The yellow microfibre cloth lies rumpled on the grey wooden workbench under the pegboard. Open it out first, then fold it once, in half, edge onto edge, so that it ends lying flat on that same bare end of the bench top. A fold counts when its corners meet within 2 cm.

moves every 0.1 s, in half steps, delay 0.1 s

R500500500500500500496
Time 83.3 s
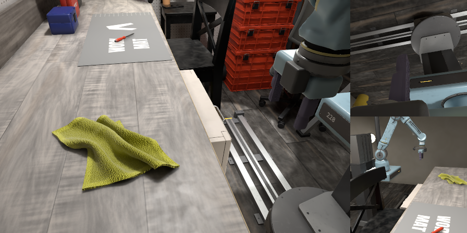C536 R551559331501600500483500599072e601451363

R483504511499496502500
R459512526497492503490
R429520543497488503500
R408526554496484505484
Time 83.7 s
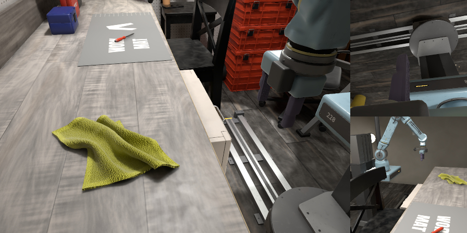C536 R545561335499600499479501598072e598452364

R399530561494482506500
R394530564493482508486
R394530564493482508500
R395530562494482506494
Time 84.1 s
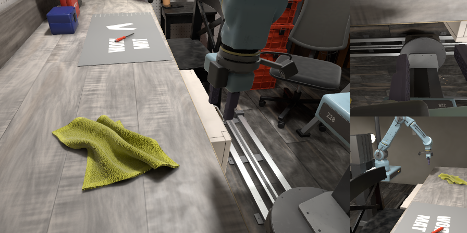C536 R523567348495600494466504594051e584459371

R397530563494482506500
R397528561495480509494
R399528561495480509500
R397528561494482506494
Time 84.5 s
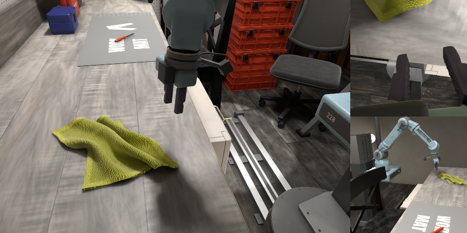C536 R501573361492599489452506588039e569471382

R398532559494482506500
R400536558493482508500
R411542553495488507500
R429550543
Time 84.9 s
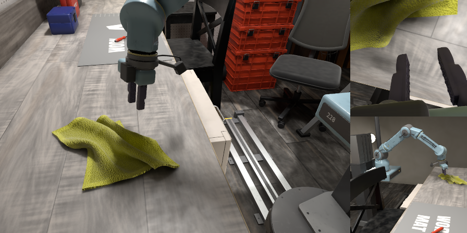C536 R479581375489598482441508580032e556488393

R447548528
R460542522
R474528514500500500500
R490512505
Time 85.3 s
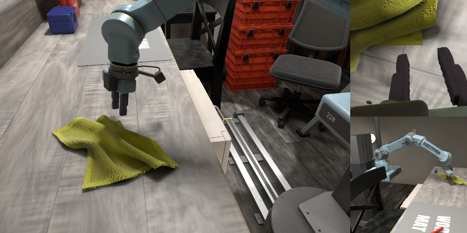C536 R469590381489598482440508580032e548504396

R498502499
hold
hold
hold
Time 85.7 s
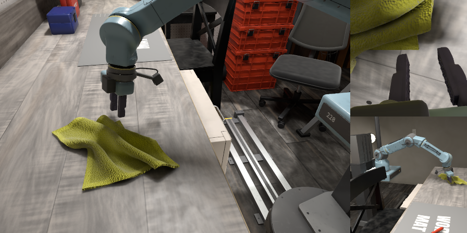C536 R468591381489598482440508580032e547506396

hold
R499504496
R500508494
R500510494
R499510496
R499510496
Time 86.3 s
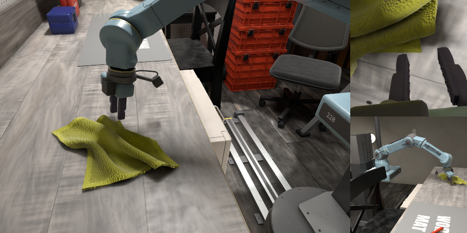C536 R468593380489598482440508580032e547507396

R500510494
R502508494499498502500
R499510496
R499510497500500500500
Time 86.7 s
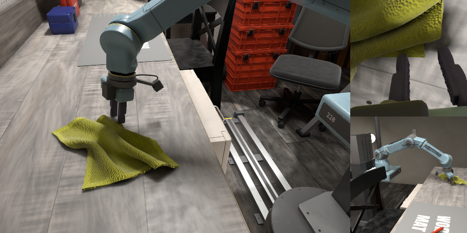C536 R468595379489598482440508579032e546508395

R499510497
R499508497
R500510500
R500512500
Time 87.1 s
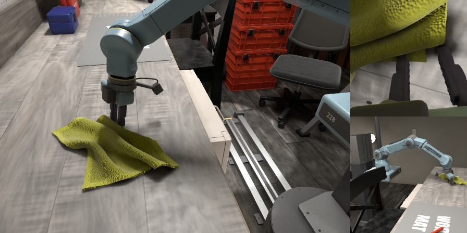C536 R468597379489598482440508579032e546509395

R500500500
hold
hold
hold
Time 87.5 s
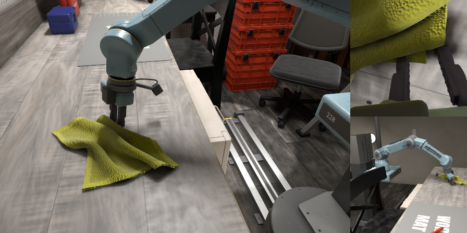C536 R468597379489598482440508579032e546509395

hold
hold
R500502500500500500495
R500504500500500500468
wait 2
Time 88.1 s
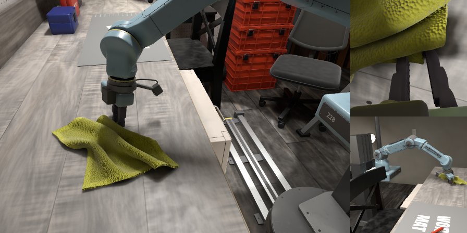C536 R468597378489598482440508579013e546510395

hold
hold
hold
R500488517504500501500
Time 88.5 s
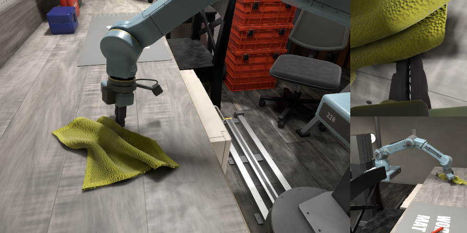C536 R468597379489598482440508579002e546510395

R500472536509500503500
R497466561512500502500
R495470573513500500500
R493484583510500497500
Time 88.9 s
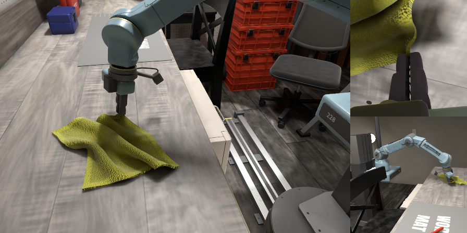C536 R467592388487598488440502580002e547506396

R494496587506500496500
R493506589504500495500
R493508589504500495500
R495510585504500495500
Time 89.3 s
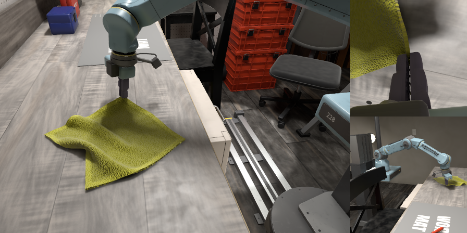C536 R466591407491599492439500580002e547510403

R495514583504500495500
R496518571503500497500
R497518550503500497500
R499512527
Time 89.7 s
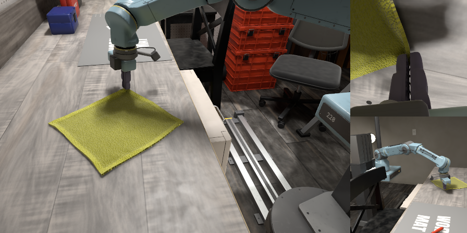C536 R465595423494600494439501580002e546520410

hold
hold
hold
R500500500500500500521
hold
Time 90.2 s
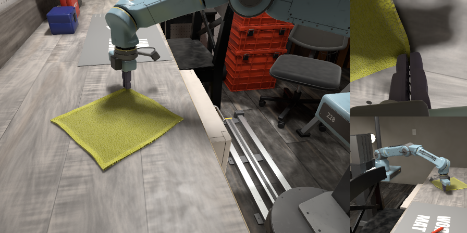C536 R465596425495600495439501580002e545524411

hold
hold
R498496499500500500506
R495478496
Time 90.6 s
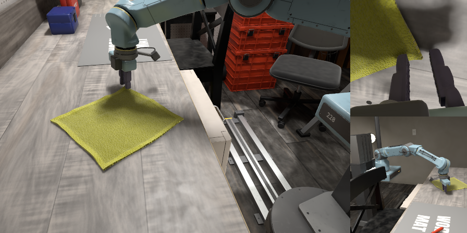C536 R465596425495600495440501580023e545524411

R495460490499500502506
R493450485496494505500
R490454480488488509500
R485478476479482516500
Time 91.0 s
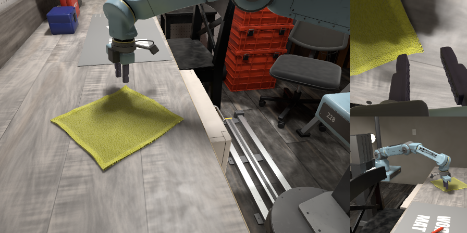C536 R464588423493600494438500578036e546520410

R483502470476478519500
R484524473483484513500
R487532478
R493522489
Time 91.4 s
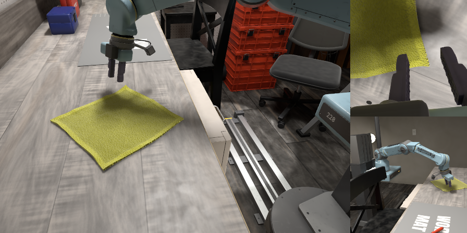C536 R461587417484596478428504569036e547520414

hold
R500500500
hold
R501502498
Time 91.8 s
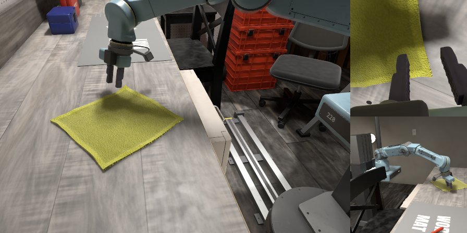C536 R460590416484596478428504569036e546522413

R499512497
R497522497
R497530497
R497526497500498500500
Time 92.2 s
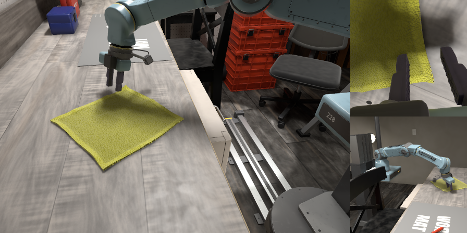C536 R460593416484596478428504569036e546524413

R497522497
R497514497
hold
hold
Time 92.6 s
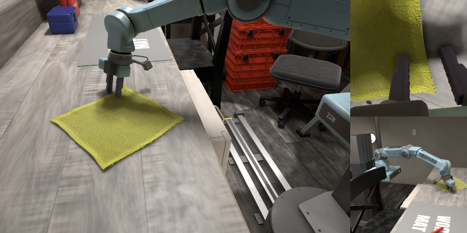C536 R459597415484596478427504569036e545528412

R500502500500500500495
hold
hold
hold
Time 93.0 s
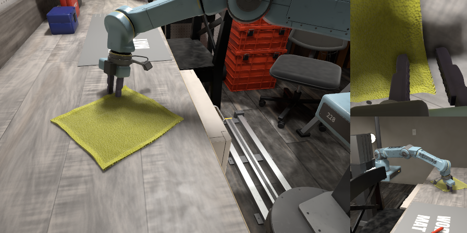C536 R459597415484596478427504569031e545528412

R500500500500500500469
hold
hold
R500502500
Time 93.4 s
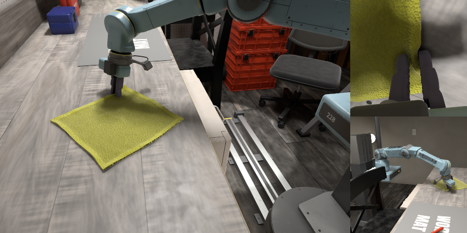C536 R459597415484596478427504569006e545528412

hold
hold
hold
hold
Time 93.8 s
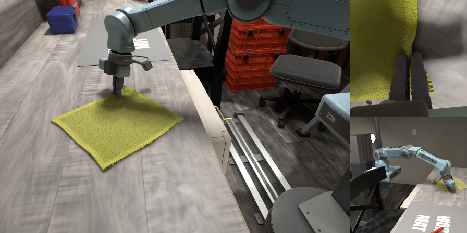C536 R459597415484596478427504569003e545528412

R504478495
R512454490501502503500
R521432484504502506500
R528424476506502506500
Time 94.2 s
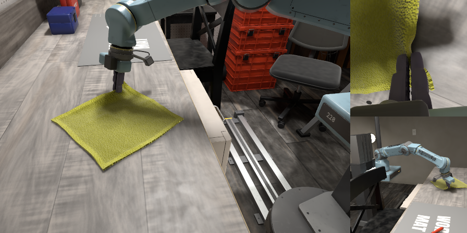C536 R461591413483596478428503569003e546521413

R536430466508500507500
R545444459508500507500
R553458453509500510500
R560468447511500510500
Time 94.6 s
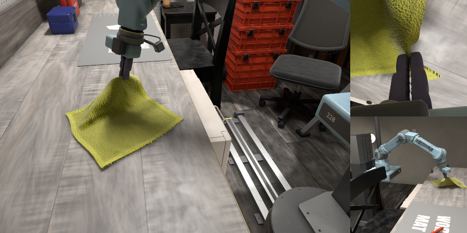C536 R469577406477596484428494569003e554498411

R565484445513500511500
R568504442512500513500
R562524446512500513500
R556542450514500514500
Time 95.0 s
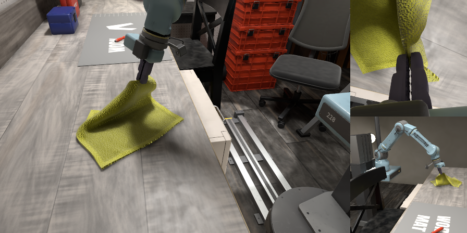C536 R483575393468594493429481568003e564479402

R545544459512500513500
R535540468511500510500
R519524483
R507510492
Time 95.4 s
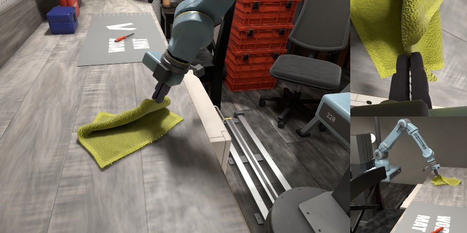C536 R492584385461592501431470566003e566475388

hold
hold
hold
hold
hold
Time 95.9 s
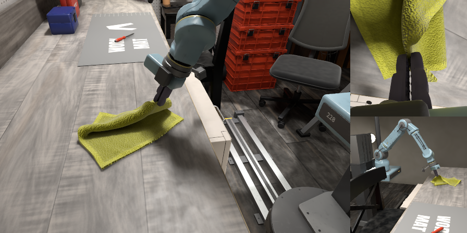C536 R492584385461592501431470566003e566475386

hold
R503510497502500505500
R507522492507498509500
R514532486511498510500
R516536485510500512500
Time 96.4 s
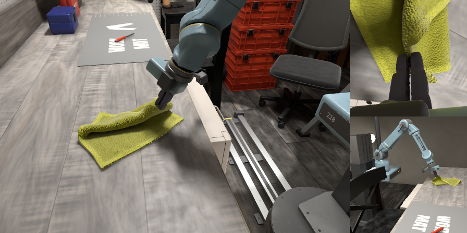C536 R494587384457590503432465564003e565475383

R514532486509500512500
R510526489507500509519
R506512494
R503504499504500501500
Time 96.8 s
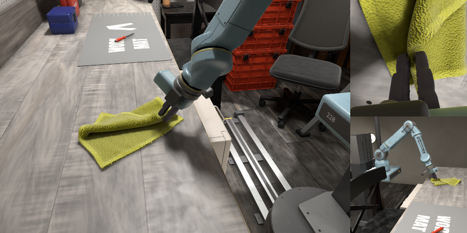C536 R496594381451587509435457562013e563479369

R499500502502500501500
hold
R500500500
hold
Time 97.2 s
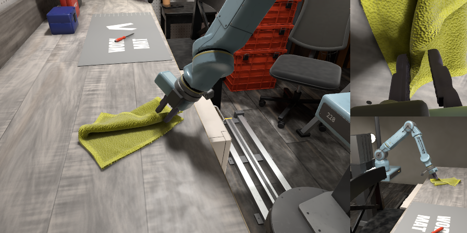C536 R496594381450586509435456562022e563479367

hold
R506482494494500494503
R510464491486500484508
R491452497485502477500
R468452501487502472500
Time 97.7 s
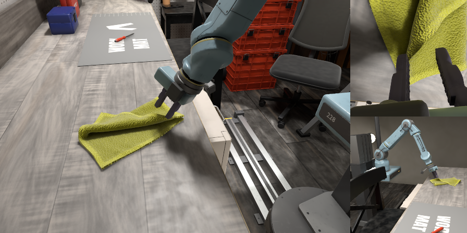C536 R498590380455589505433462564030e565476373

R449458507487504472503
R433470514486508474500
R422484516487512476500
R420496516487516478500
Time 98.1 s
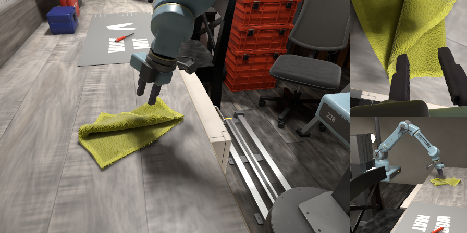C536 R485581382475597496430485570033e562479390

R424504515487520483500
R427508514490518486503
R436514511493514489500
R443520509494512494500
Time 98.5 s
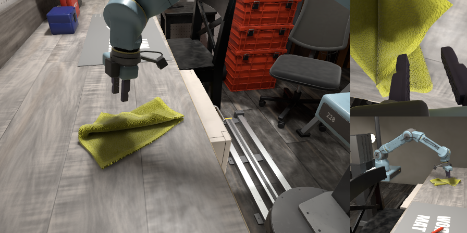C536 R469582385487599491439499579036e551496393

R449524511493510495500
R457528508497504497500
R468528506
R485518501
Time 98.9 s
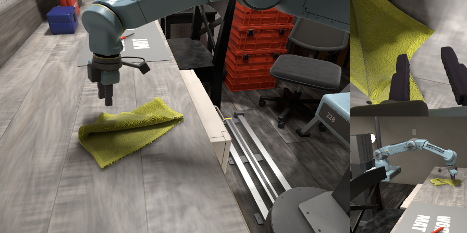C536 R459588387491599488443504582036e544516392

hold
hold
hold
R497512503500502500500
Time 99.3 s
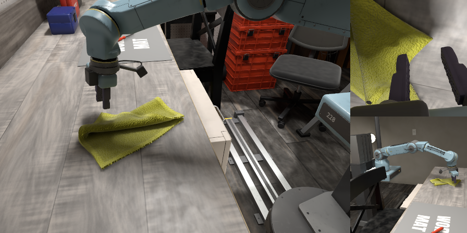C536 R458589387490599488443504582036e542520392

R494524506
R491536507500502500500
R492534505499502502500
R495524502
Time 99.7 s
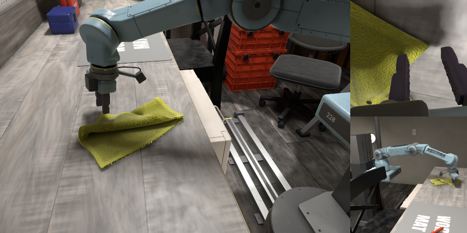C536 R456594388490599488444504583036e541525392

R498514499
hold
hold
R500502500
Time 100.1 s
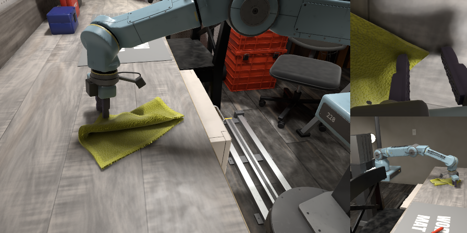C536 R456597388489599488445504583036e541528392

R500502500500500500495
hold
hold
hold
R500500500500500500469
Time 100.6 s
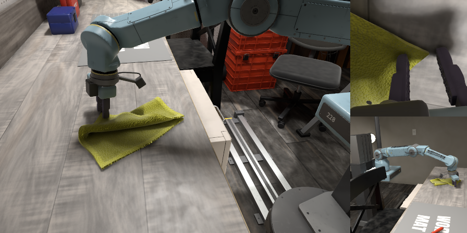C536 R456597388489599488445504583031e541528392

hold
hold
hold
hold
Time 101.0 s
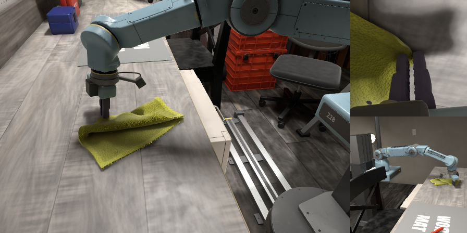C536 R456597388489599488445504583002e541528392

hold
hold
hold
R500488494502502501500
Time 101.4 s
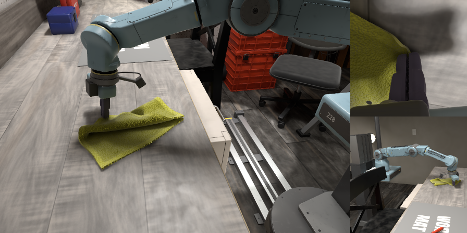C536 R456597389489599488445504583001e541528392

R503470486506504502500
R505454481508506503500
R506448479509508503500
R503454480509508503500
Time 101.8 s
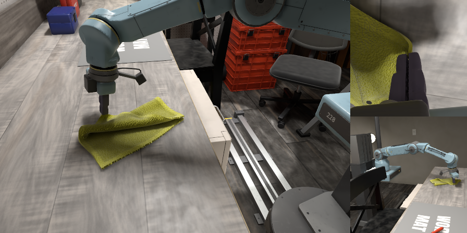C536 R456591386488599492447500585001e542521390

R504460482508506503500
R503480492
hold
hold
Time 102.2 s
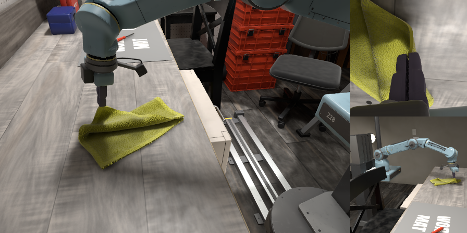C536 R457584383486599498451495587001e544513386

hold
R502488482504506501500
R505476463509512503500
R507464445513516505500
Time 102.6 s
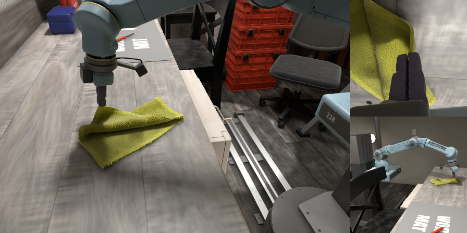C536 R457583382486599499452494588001e544512384

R508462437515520505500
R511472429517522506500
R513488428519522505500
R515510429518520504500
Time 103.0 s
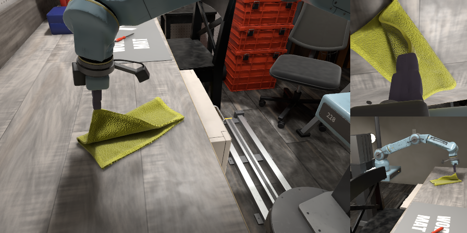C536 R459575366482597514467480592000e547506371

R516526431516518504500
R516536438516518502500
R514540443516516502500
R511540453515512501500
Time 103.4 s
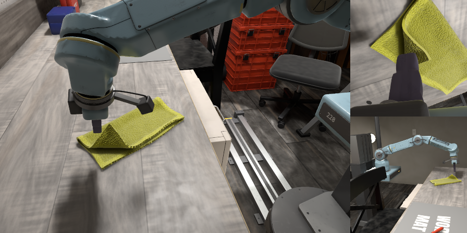C536 R463581352483594529481468593000e549510355

R508538465510510502500
R508540473508508501500
R506540477508506501500
R506536479508504501500
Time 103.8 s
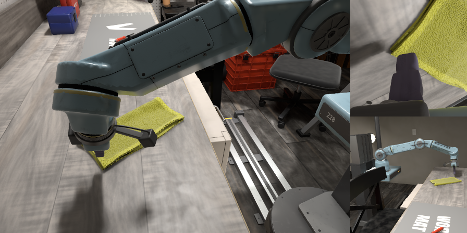C536 R465589345485591538488460591000e549520347

R504528484506504500522
R502514490
hold
hold
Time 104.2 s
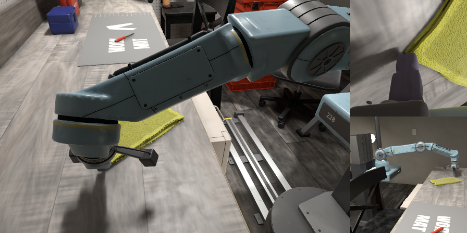C536 R465594342485590542490457590000e548528343

hold
hold
hold
hold
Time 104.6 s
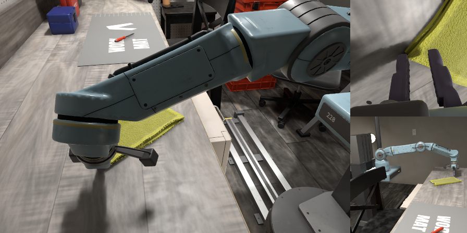C536 R465594342485590542490457590022e548528343

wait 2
R500486494500500500503
R502468488500502500510
R509454486496506501500
R520448490490512498511
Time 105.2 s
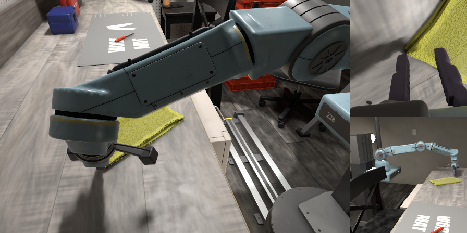C536 R465591341485590542491457590032e549527343

R535448502481524500500
R548452513473536499516
R558452521468542499500
R559452519468542499516
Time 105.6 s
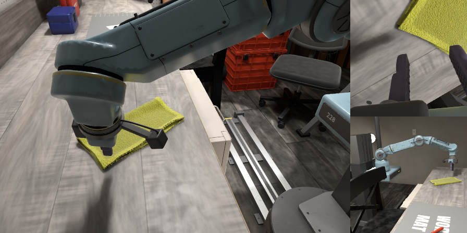C536 R471582340490594534503466594045e552510345

R557452519469540497500
R555454520469540497511
R547460517473534499500
R536470511479526499500
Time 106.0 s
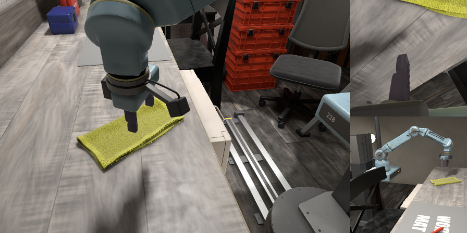C536 R485570345499600510536491593072e560488354

R519484507488514498500
R506496502496504499500
hold
R500500500
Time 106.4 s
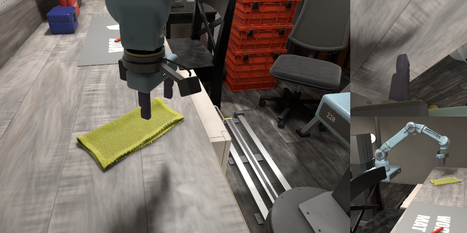C536 R490566346500600500547500588072e563481359

hold
hold
hold
hold
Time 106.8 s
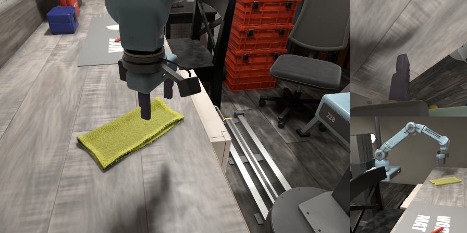C536 R490566346500600500547500588072e563482359

hold
hold
hold
hold
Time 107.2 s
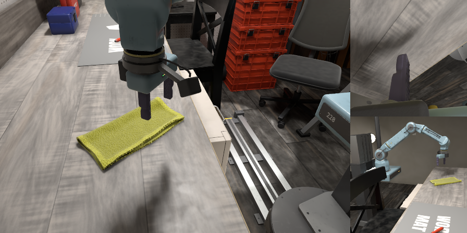C536 R490566346500600500547500588072e563482359

hold
hold
hold
hold
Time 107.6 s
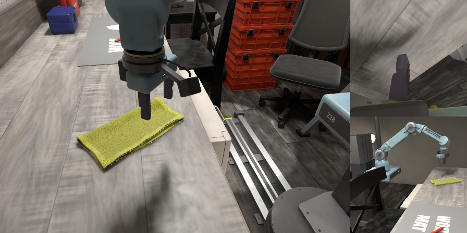C536 R490566346500600500547500588072e563482359

done
